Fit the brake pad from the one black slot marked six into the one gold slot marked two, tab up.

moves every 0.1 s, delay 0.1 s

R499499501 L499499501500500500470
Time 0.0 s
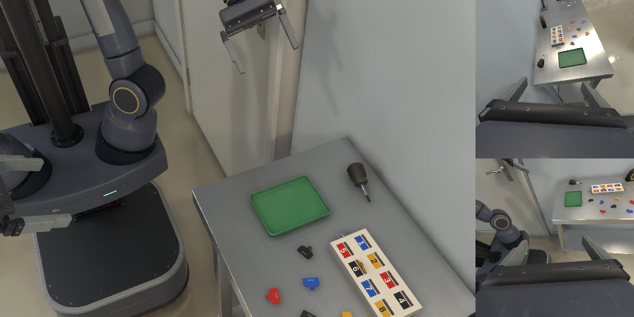C550 R429649358564560548555508417110e342622389 L517654446542560432409530471110e415620499

L501501496
L504502488499500501500
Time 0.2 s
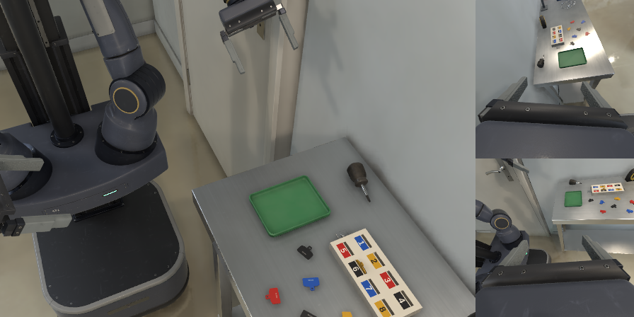C550 R429649358564560548555508417110e341622389 L517654445542560432409530471103e416619499

L509505478499499502500
L512507470499499503500
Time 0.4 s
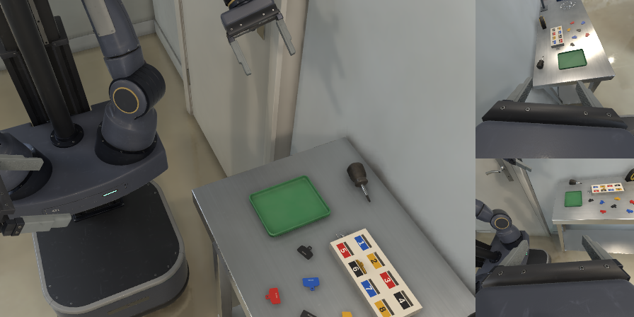C550 R429649358564560548555508417110e341622389 L519655441541560431409528470080e418618498

R500500500 L515509462499499504500
L517510457498498504500
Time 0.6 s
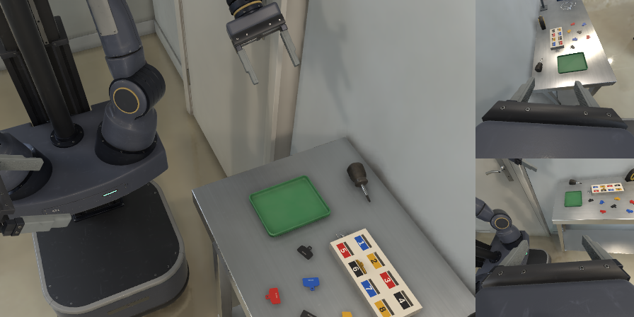C550 R429649358564560548555508417110e341622389 L522658433540561431408525469080e424616496

L518510455498498504500
L518510454498498504500
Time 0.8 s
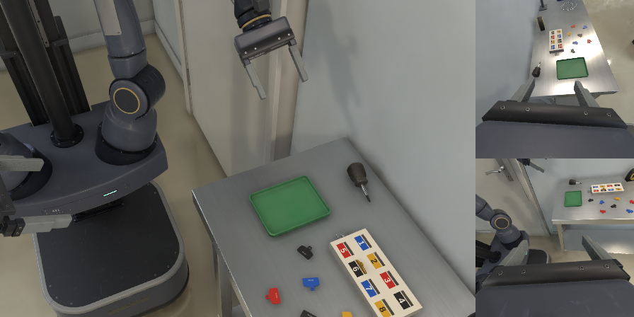C550 R429649358564560548555508417110e342622389 L526660423539561431408522468080e431615494

L518510454498498505500
L519510454497498504500
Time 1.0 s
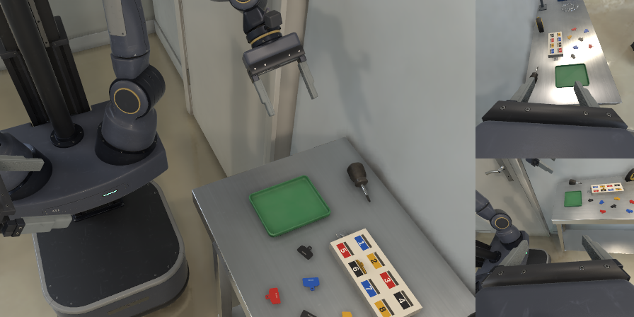C550 R429649358564560548555508417110e342622389 L530662413537562431408518466080e440614490

L519509455497498504500
L518509455498498504500
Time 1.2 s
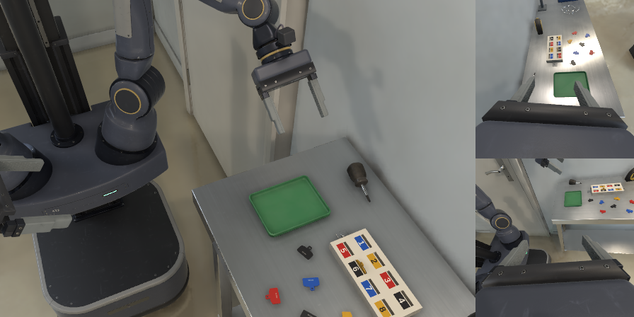C550 R429649358564560548555508417110e342622389 L534665403536562430408514465080e449614488

L518510453498498504500
L518510454498499504500
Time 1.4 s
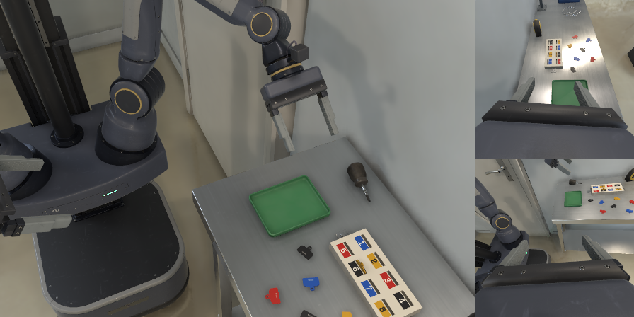C550 R429649358564560548555508417110e341622389 L538667394535563430408511463080e459615485

L518511453498499504500
L518512455498498504500
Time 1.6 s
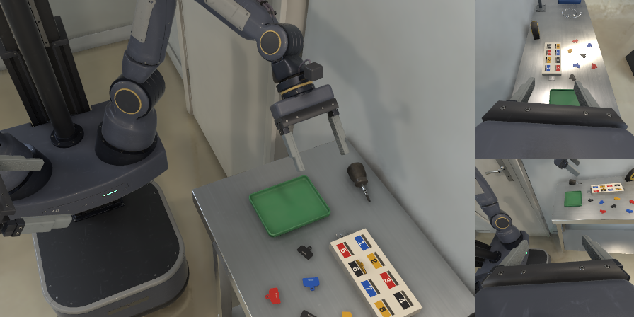C550 R429649358564560548555508417110e341622389 L542670384533563430408507463080e469618481

L517516455497498504500
L517520459498498504500
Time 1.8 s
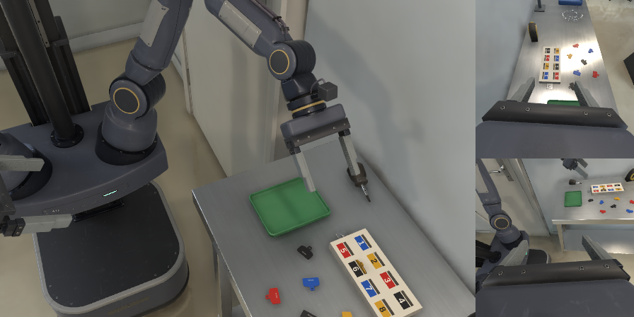C550 R429649358564560548555508417110e341622389 L546673374532563429408504461080e479622476

L514524464498498503500
L511525472
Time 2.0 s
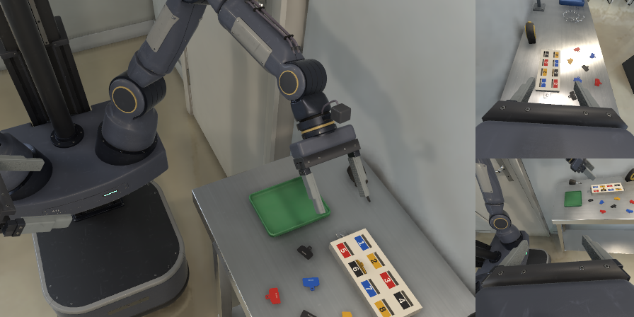C550 R429649358564560548555508417110e341622390 L549678366531563429408500460080e485626470

L508522482
L505515489500500500500
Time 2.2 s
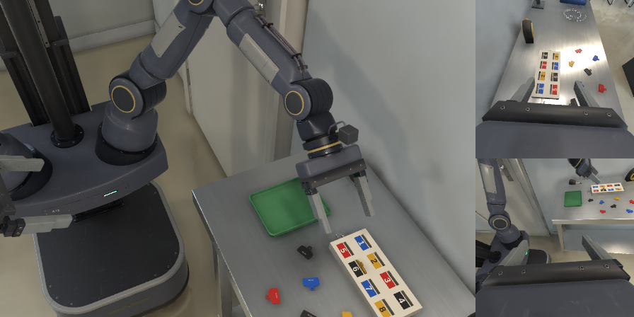C550 R429649358564560548555508417110e341622390 L551683361531563429408500460080e489628466

L502509494
L501504497
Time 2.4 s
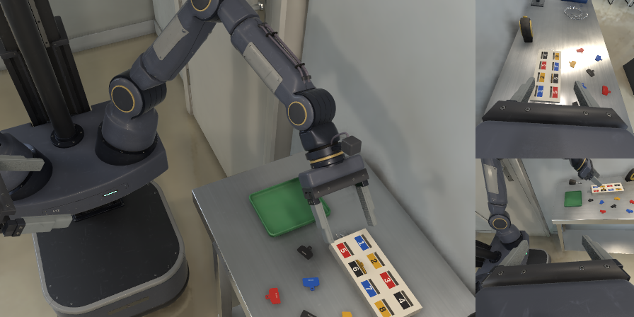C550 R429649358564560548555508417110e341622390 L552686360531563429408500460080e490630464

L501501499
L500500500
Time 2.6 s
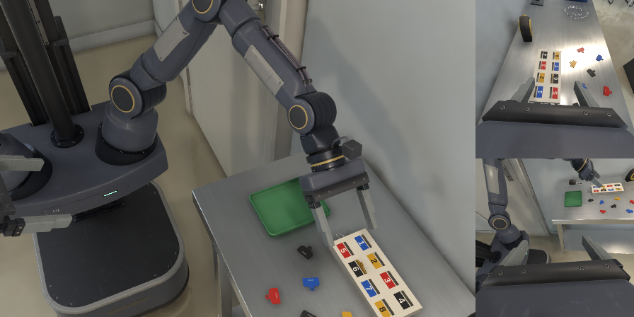C550 R429649358564560548555508417110e341622390 L552686359531563429408500460080e491630464

hold
hold
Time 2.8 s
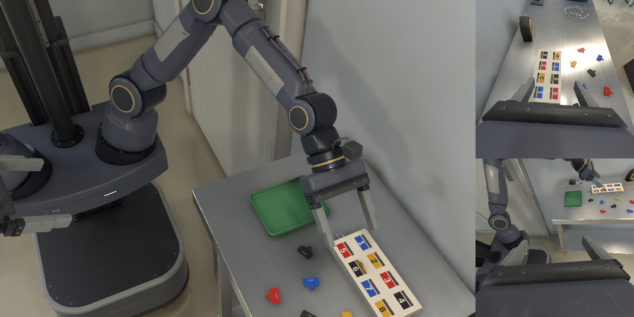C550 R429649358564560548555508417110e341622390 L552686359531563429408500460080e491630464

hold
hold
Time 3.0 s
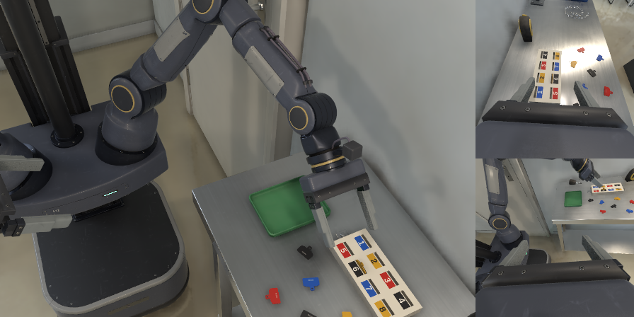C550 R429649358564560548555508417110e341622389 L552686359531563429408500460080e491630464

hold
L498498501
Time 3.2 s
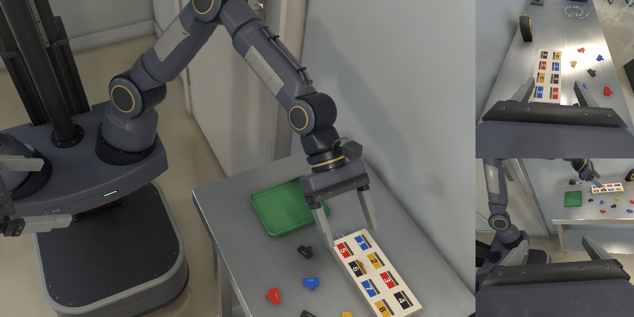C550 R429649358564560548555508417110e341622390 L552686359531563429408500460080e491630464

hold
hold
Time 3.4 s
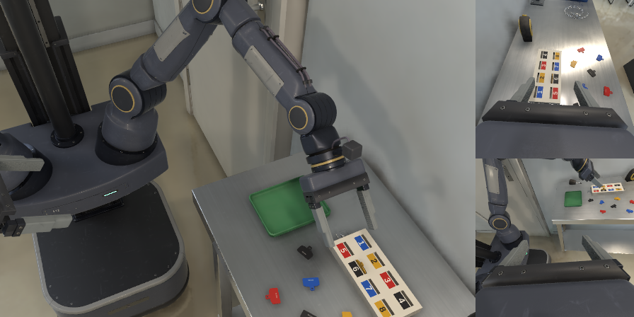C550 R429649358564560548555508417110e341622389 L552686359531563429408500460080e490630464

L499498501
hold
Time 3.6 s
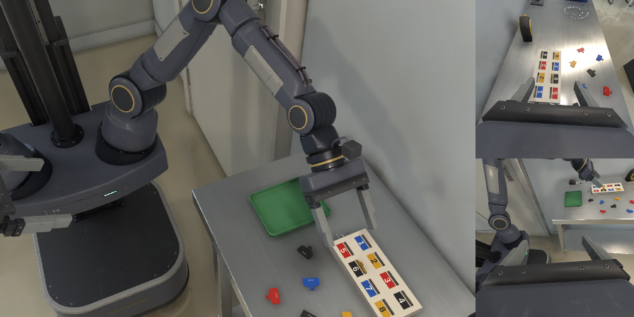C550 R429649358564560548555508417110e341622389 L552686359531563429408500460080e490630464

L500500499500500500460
L504507493500500500460
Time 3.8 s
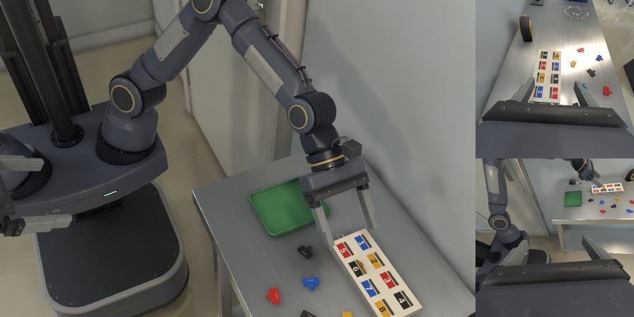C550 R429649358564560548555508417110e341622390 L552686359531563429408500460080e490630464

L507513487500500500460
L509517484500500500460
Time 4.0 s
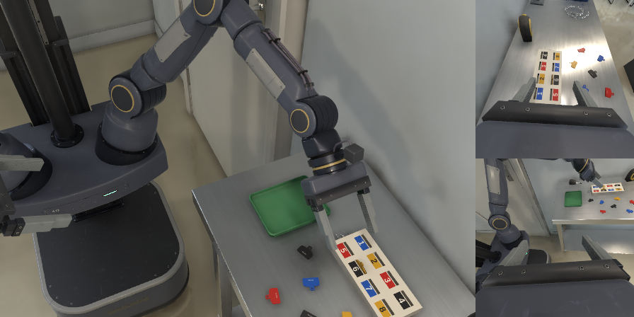C550 R429649358564560548555508417110e341622389 L554689356531563429408500460062e493632461

L509516484500500500460
L507514488500500499473
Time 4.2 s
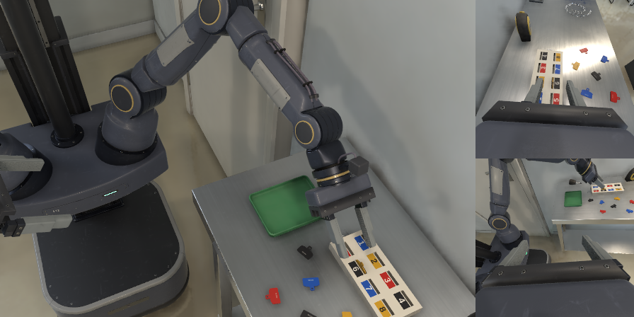C550 R429649358564560548555508417110e341622389 L556693353531563429408500460040e495635457

L504509492
L502505495
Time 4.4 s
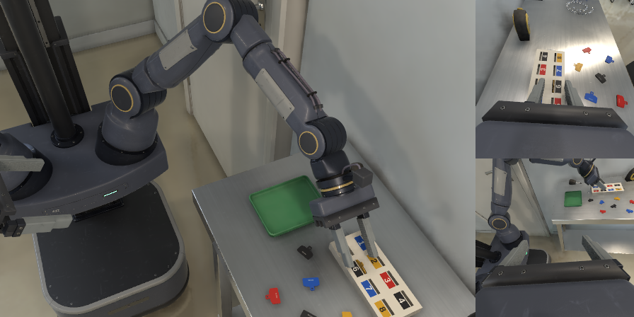C550 R429649358564560548555508417110e341622390 L557695351531563429408500460040e496637456

hold
L500500500
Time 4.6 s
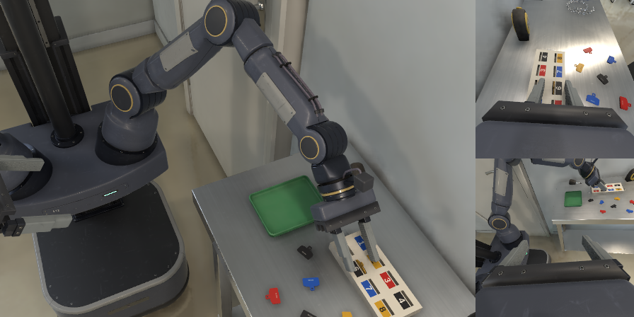C550 R429649358564560548555508417110e341622390 L557696350531563429408500460026e497637455

hold
hold
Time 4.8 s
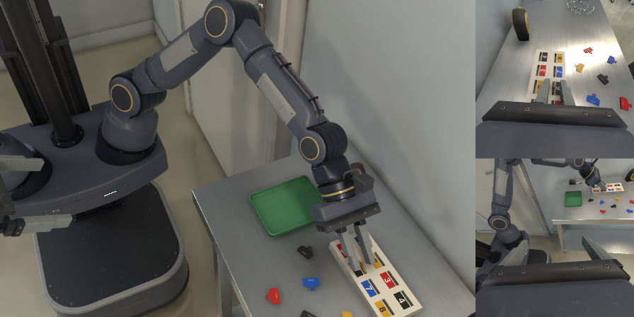C550 R429649358564560548555508417110e341622390 L557696350531563429408501460020e497637455

hold
hold
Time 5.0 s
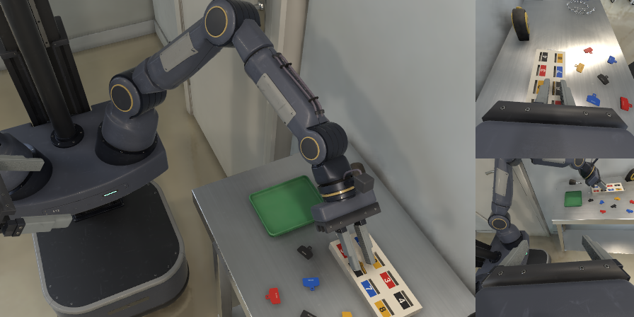C550 R429649358564560548555508417110e341622390 L557696350531563429408501460020e497637455

L499499501500500500480
hold
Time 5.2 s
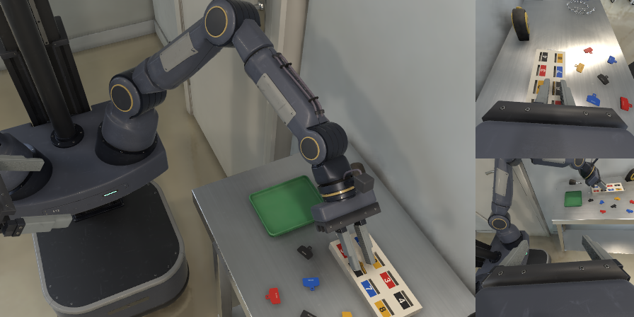C550 R429649358564560548555508417110e341622390 L557696350531563429408500460020e497637455

hold
hold
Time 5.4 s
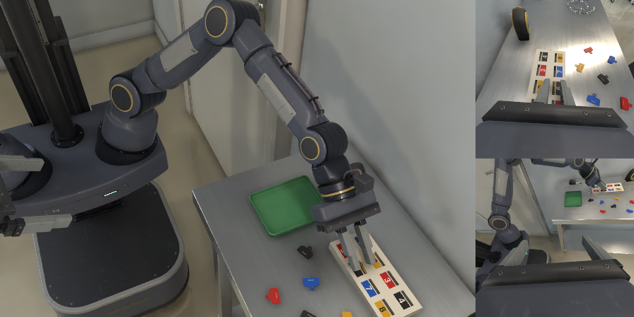C550 R429649358564560548555508417110e341622390 L557696350531563429408500460008e497637455

hold
hold
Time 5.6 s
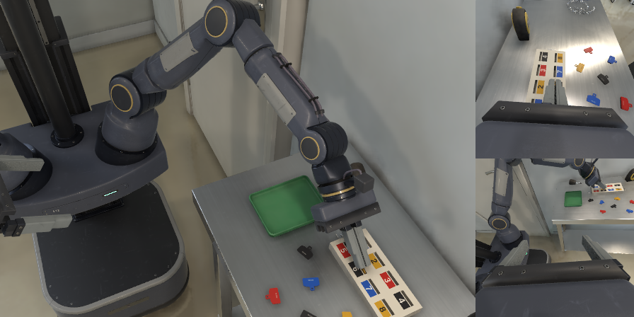C550 R429649358564560548555508417110e341622390 L557696350531563429408500460001e497637455

hold
hold
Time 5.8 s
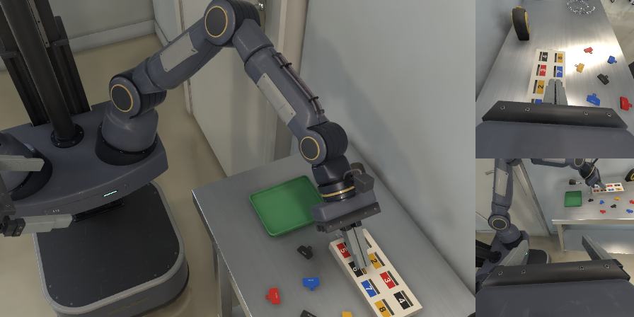C550 R429649358564560548555508417110e341622390 L557696350531563429408500460001e497637455

L499497500
L499495500
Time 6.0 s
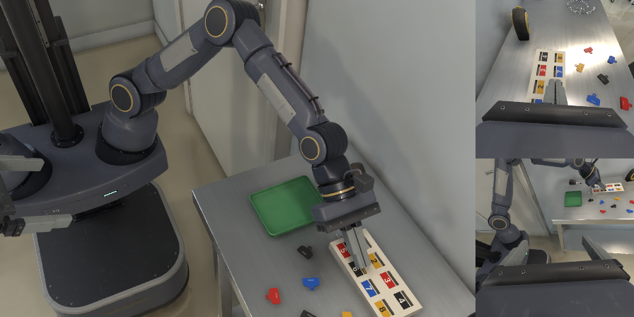C550 R429649358564560548555508417110e341622390 L557696350531563429408500460001e497637455

L499493501
L499492501
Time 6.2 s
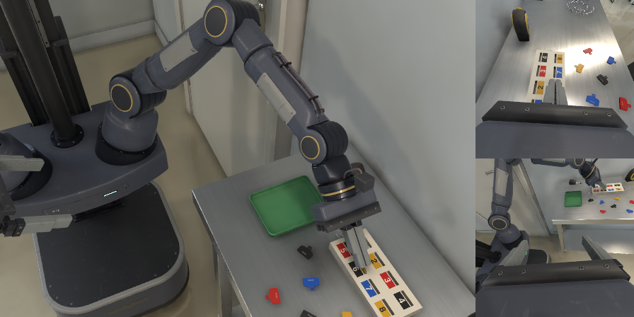C550 R429649358564560548555508417110e341622390 L557695350531563429408500460001e496637455

L499491501
L500491501
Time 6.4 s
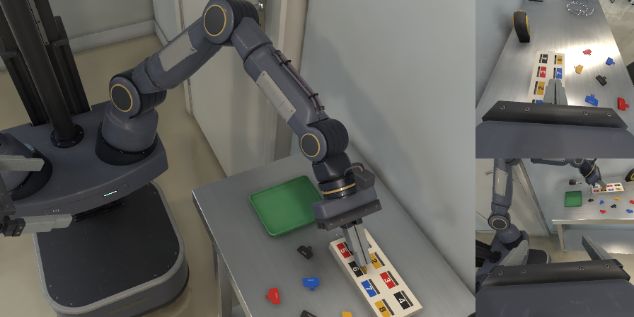C550 R429649358564560548555508417110e341622390 L557693350531563429408500460001e496637455

L506491503503500502500e503504497
L513492506508500504500e506509491
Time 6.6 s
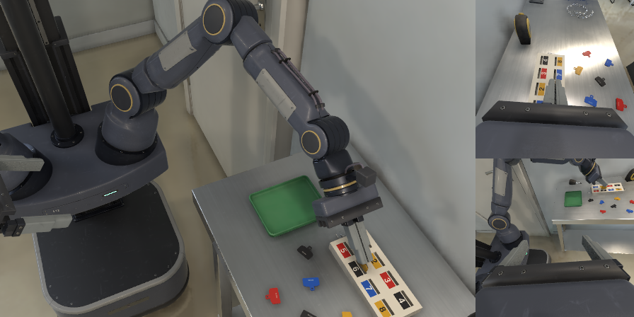C550 R429649358564560548555508417110e341622390 L558691351531564430408500460001e496637455

L520495508510500504500
L520499509509500504500
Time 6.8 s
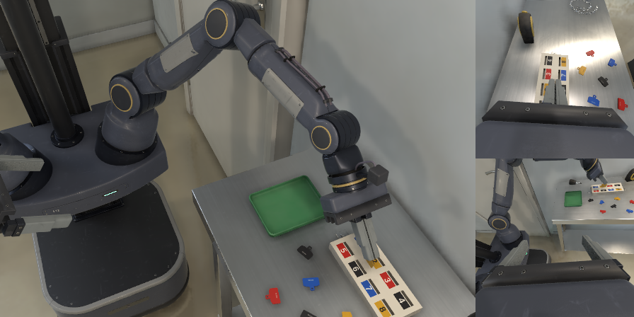C550 R429649358564560548555508417110e341622390 L562690352529570435408500460001e498639452

L514502507506500503500
L507502504504500501500
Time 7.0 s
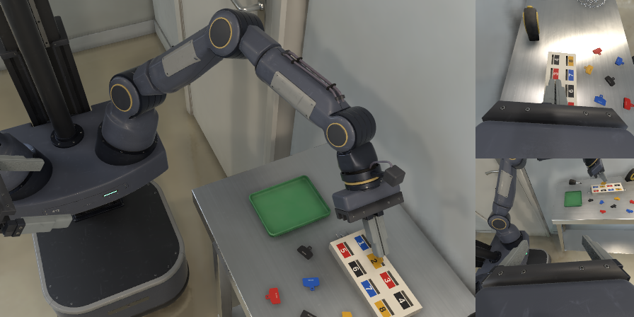C550 R429649358564560548555508417110e341622390 L566691354527574439408500460001e500642449

hold
hold
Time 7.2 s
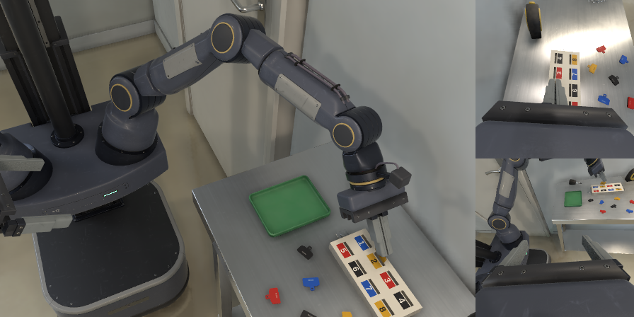C550 R429649358564560548555508417110e341622390 L567692354527575440408500460001e500643448

hold
L499500501
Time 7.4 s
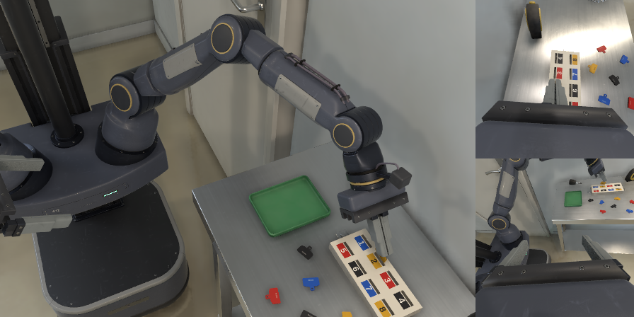C550 R429649358564560548555508417110e341622390 L567692354527575440408500460001e500643448

L499502501
L499502501
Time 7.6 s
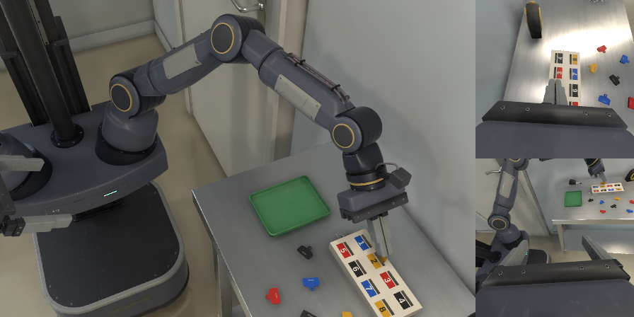C550 R429649358564560548555508417110e341622390 L567692354527575440408501460001e500643449

L499502500
hold
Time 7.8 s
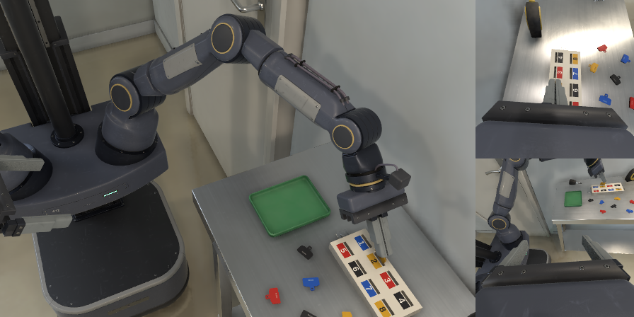C550 R429649358564560548555508417110e341622390 L567693354527575440408501460001e500643449

L498501500
L497501500
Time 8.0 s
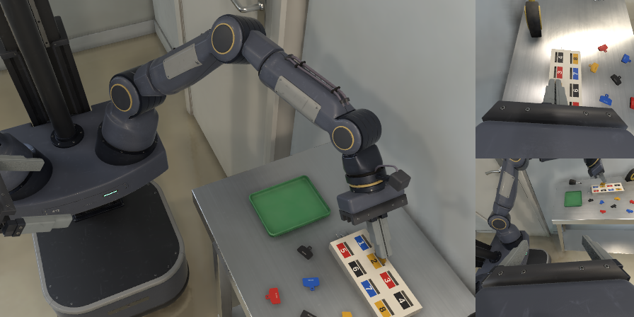C550 R429649358564560548555508417110e341622390 L567693354527575440408501460001e500643449

L498501500
L499500499
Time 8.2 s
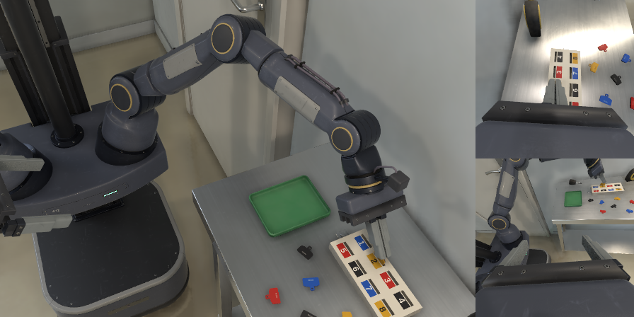C550 R429649358564560548555508417110e341622390 L566694354527575440408501460001e500643449

L500500499499500500500
L500500500497500499500
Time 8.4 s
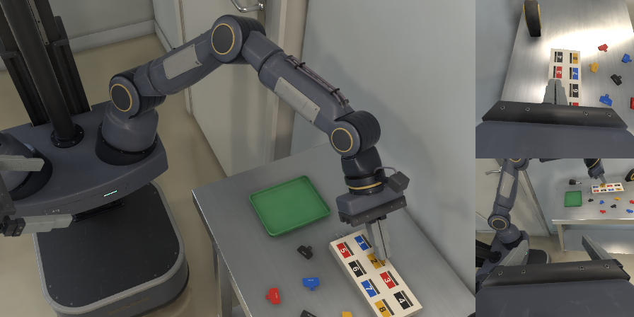C550 R429649358564560548555508417110e341622390 L567694353527575440408500460001e500643448

L499501502495500498500
L499501502493500497500
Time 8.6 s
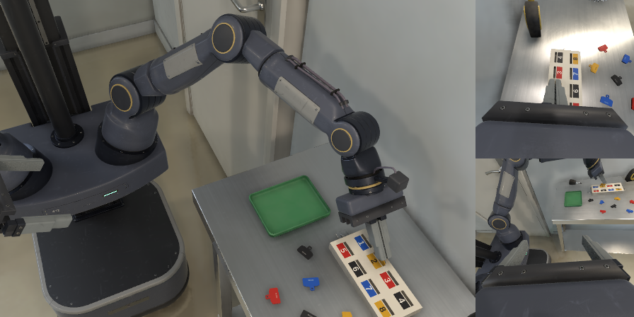C550 R429649358564560548555508417110e341622390 L567694353528573437408500460001e500643450

L498502502493500497500
L498502502493500497500
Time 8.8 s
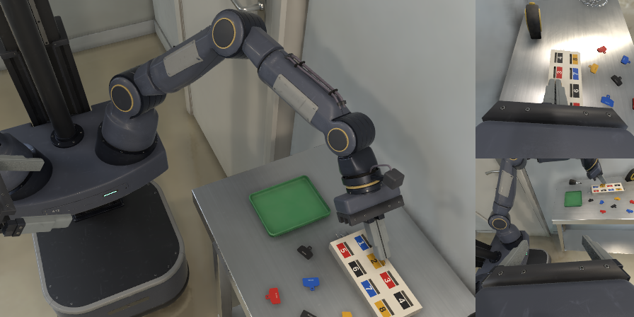C550 R429649358564560548555508417110e341622390 L567695354529569433408500460001e500642453

L498502502494500497500
L499502502495500498500
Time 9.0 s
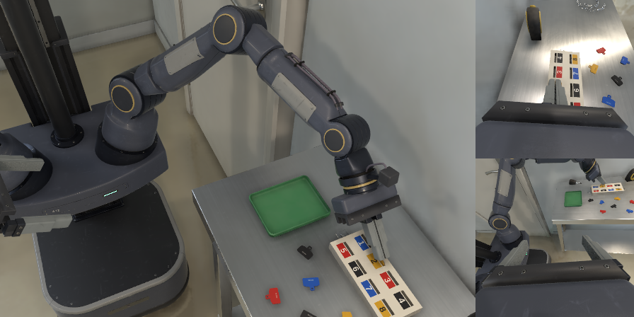C550 R429649358564560548555508417110e341622390 L566696354531565430408500460001e501641455

L499501501497500499500
hold
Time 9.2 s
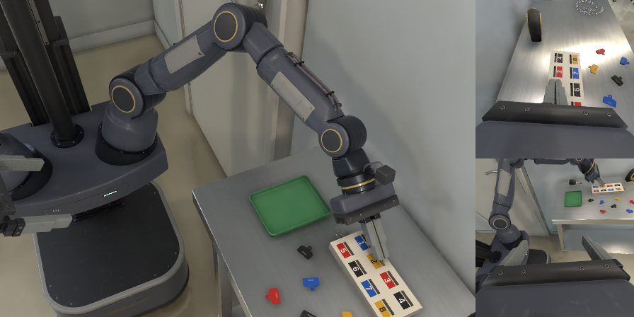C550 R429649358564560548555508417110e341622390 L566696354531563429408500460001e501641456

hold
L499500501500500500529
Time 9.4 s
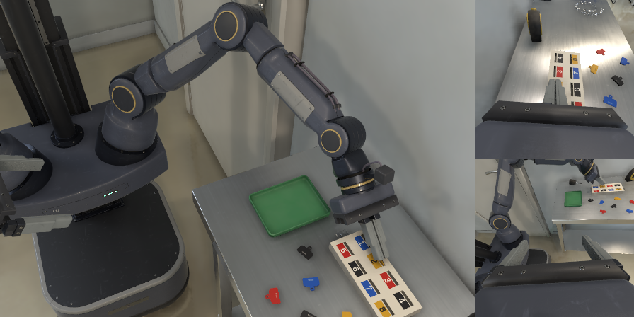C550 R429649358564560548555508417110e341622390 L566696354531563429408500460001e501641457

hold
hold
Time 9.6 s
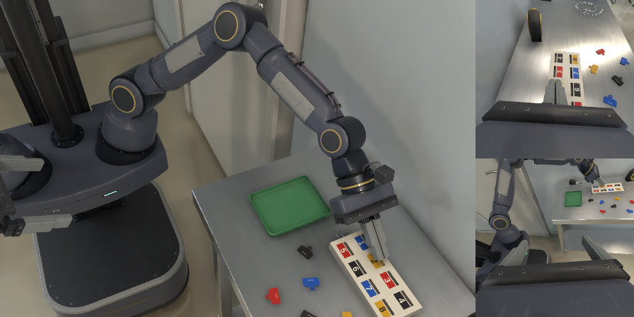C550 R429649358564560548555508417110e341622390 L566696354531563429408500460008e501641457

L499499500
hold
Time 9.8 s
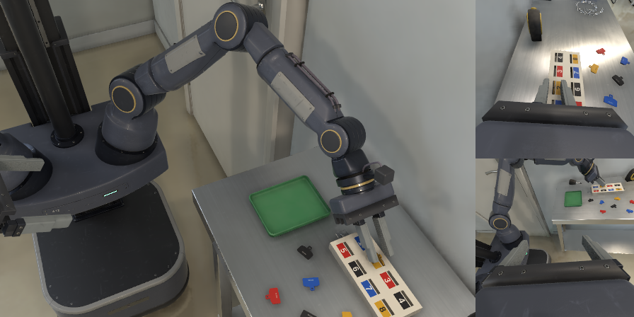C550 R429649358564560548555508417110e341622390 L566696354531563429409500460030e501641457

hold
L499498501
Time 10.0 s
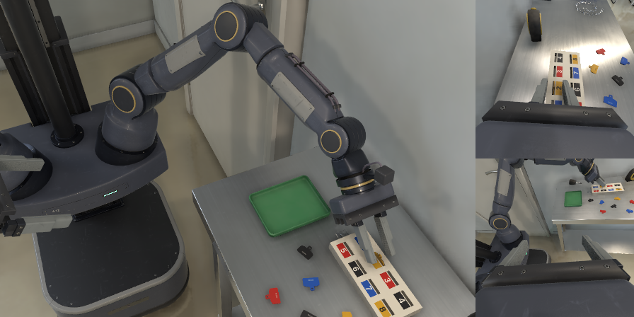C550 R429649358564560548555508417110e341622390 L566696354531563429408500460030e501641456

L498491503
L496482506
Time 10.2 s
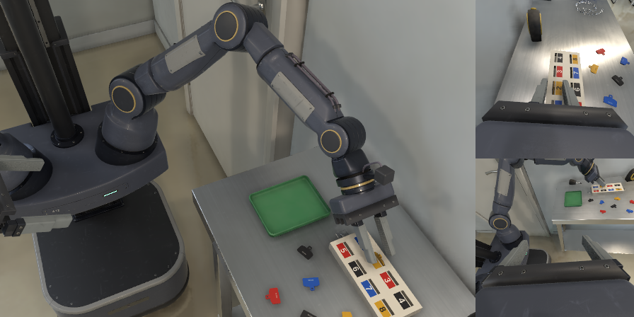C550 R429649358564560548555508417110e341622390 L566695354531563429408500460030e501641457

L493472513
L490464521
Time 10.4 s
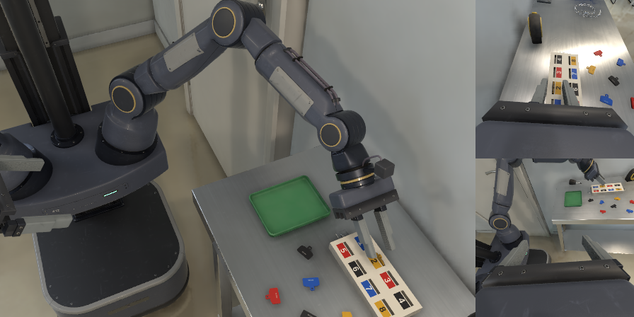C550 R429649358564560548555508417110e341622390 L565690357531563429409500460030e499638459

L488461527
L486463529
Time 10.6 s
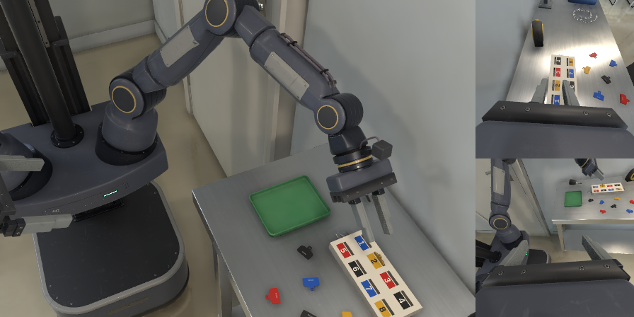C550 R429649358564560548555508417110e341622390 L563682362532563429409500460030e494633464

L488470525e485486521
L491478518
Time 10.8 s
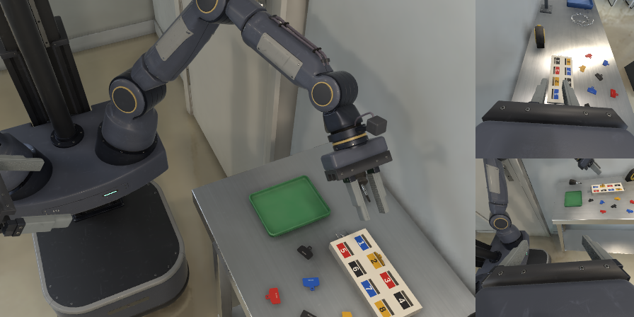C550 R429649358564560548555508417110e341622390 L560676368532563429409500460030e491630468

L495487511
hold
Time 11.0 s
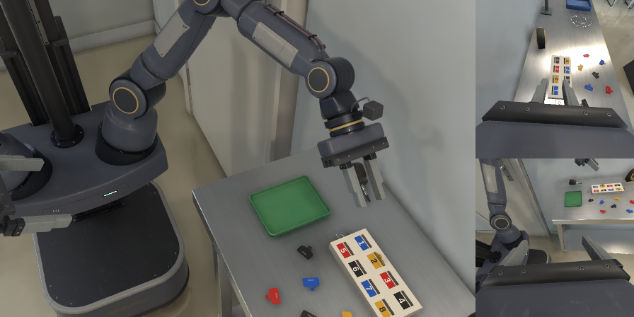C550 R429649358564560548555508417110e341622389 L559673370532563429409500460030e489628470

hold
hold
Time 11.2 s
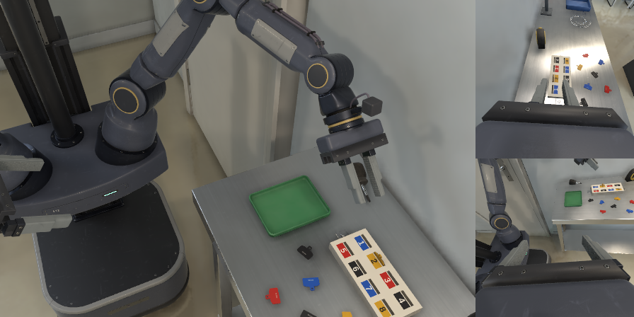C550 R429649358564560548555508417110e341622389 L559673370531563429409500460030e489628471

hold
hold
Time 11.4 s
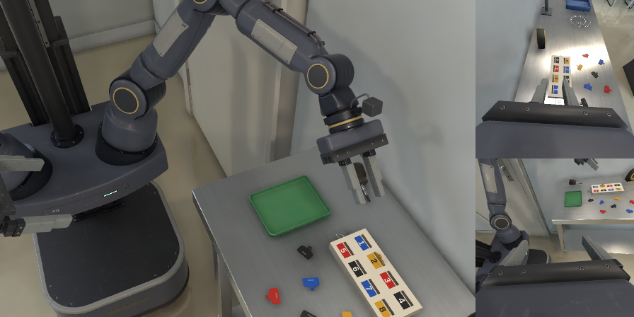C550 R429649358564560548555508417110e341622389 L559673370531563429408500460030e489628471

hold
hold
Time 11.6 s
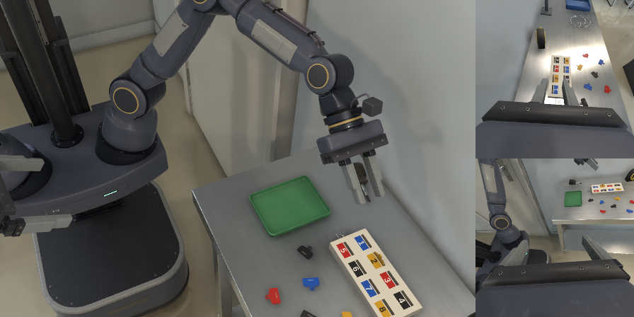C550 R429649358564560548555508417110e341622389 L559673370531563429408500460030e489628471

hold
hold
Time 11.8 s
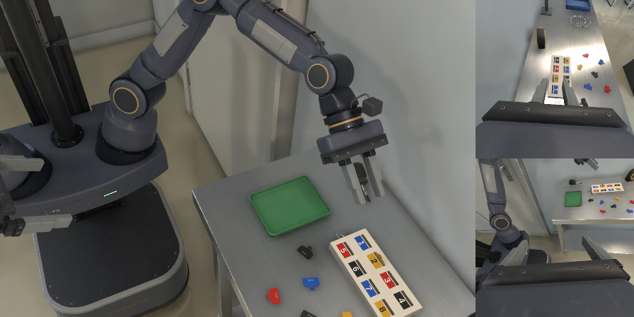C550 R429649358564560548555508417110e341622389 L559673370531563429408500460030e489628470

hold
hold
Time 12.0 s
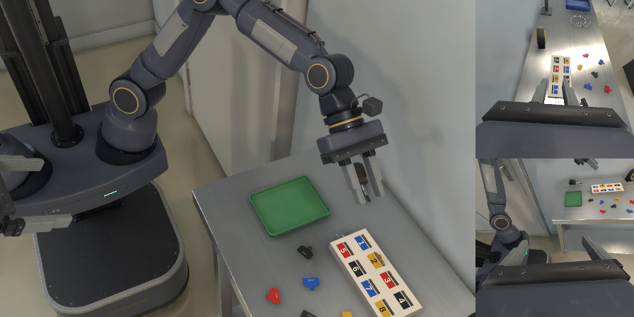C550 R429649358564560548555508417110e341622389 L559673370531563429408500460030e489628470

hold
hold
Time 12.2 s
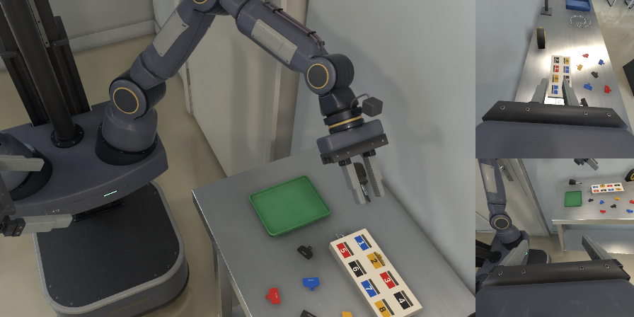C550 R429649358564560548555508417110e341622389 L559673370531563429408500460030e489628470

hold
hold
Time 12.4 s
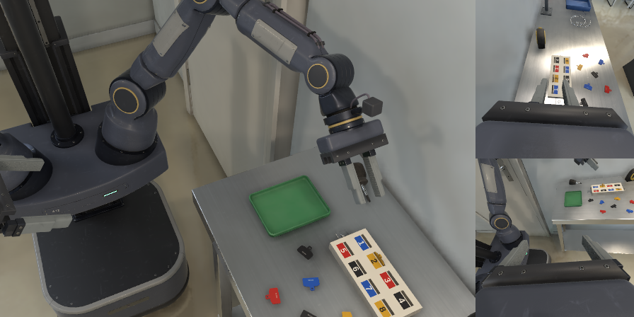C550 R429649358564560548555508417110e341622389 L559673370531563429408500460030e489628470

hold
hold
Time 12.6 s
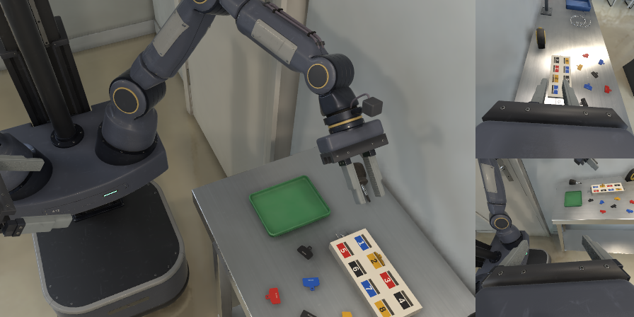C550 R429649358564560548555508417110e341622389 L559673370531563429408500460030e489628470

done
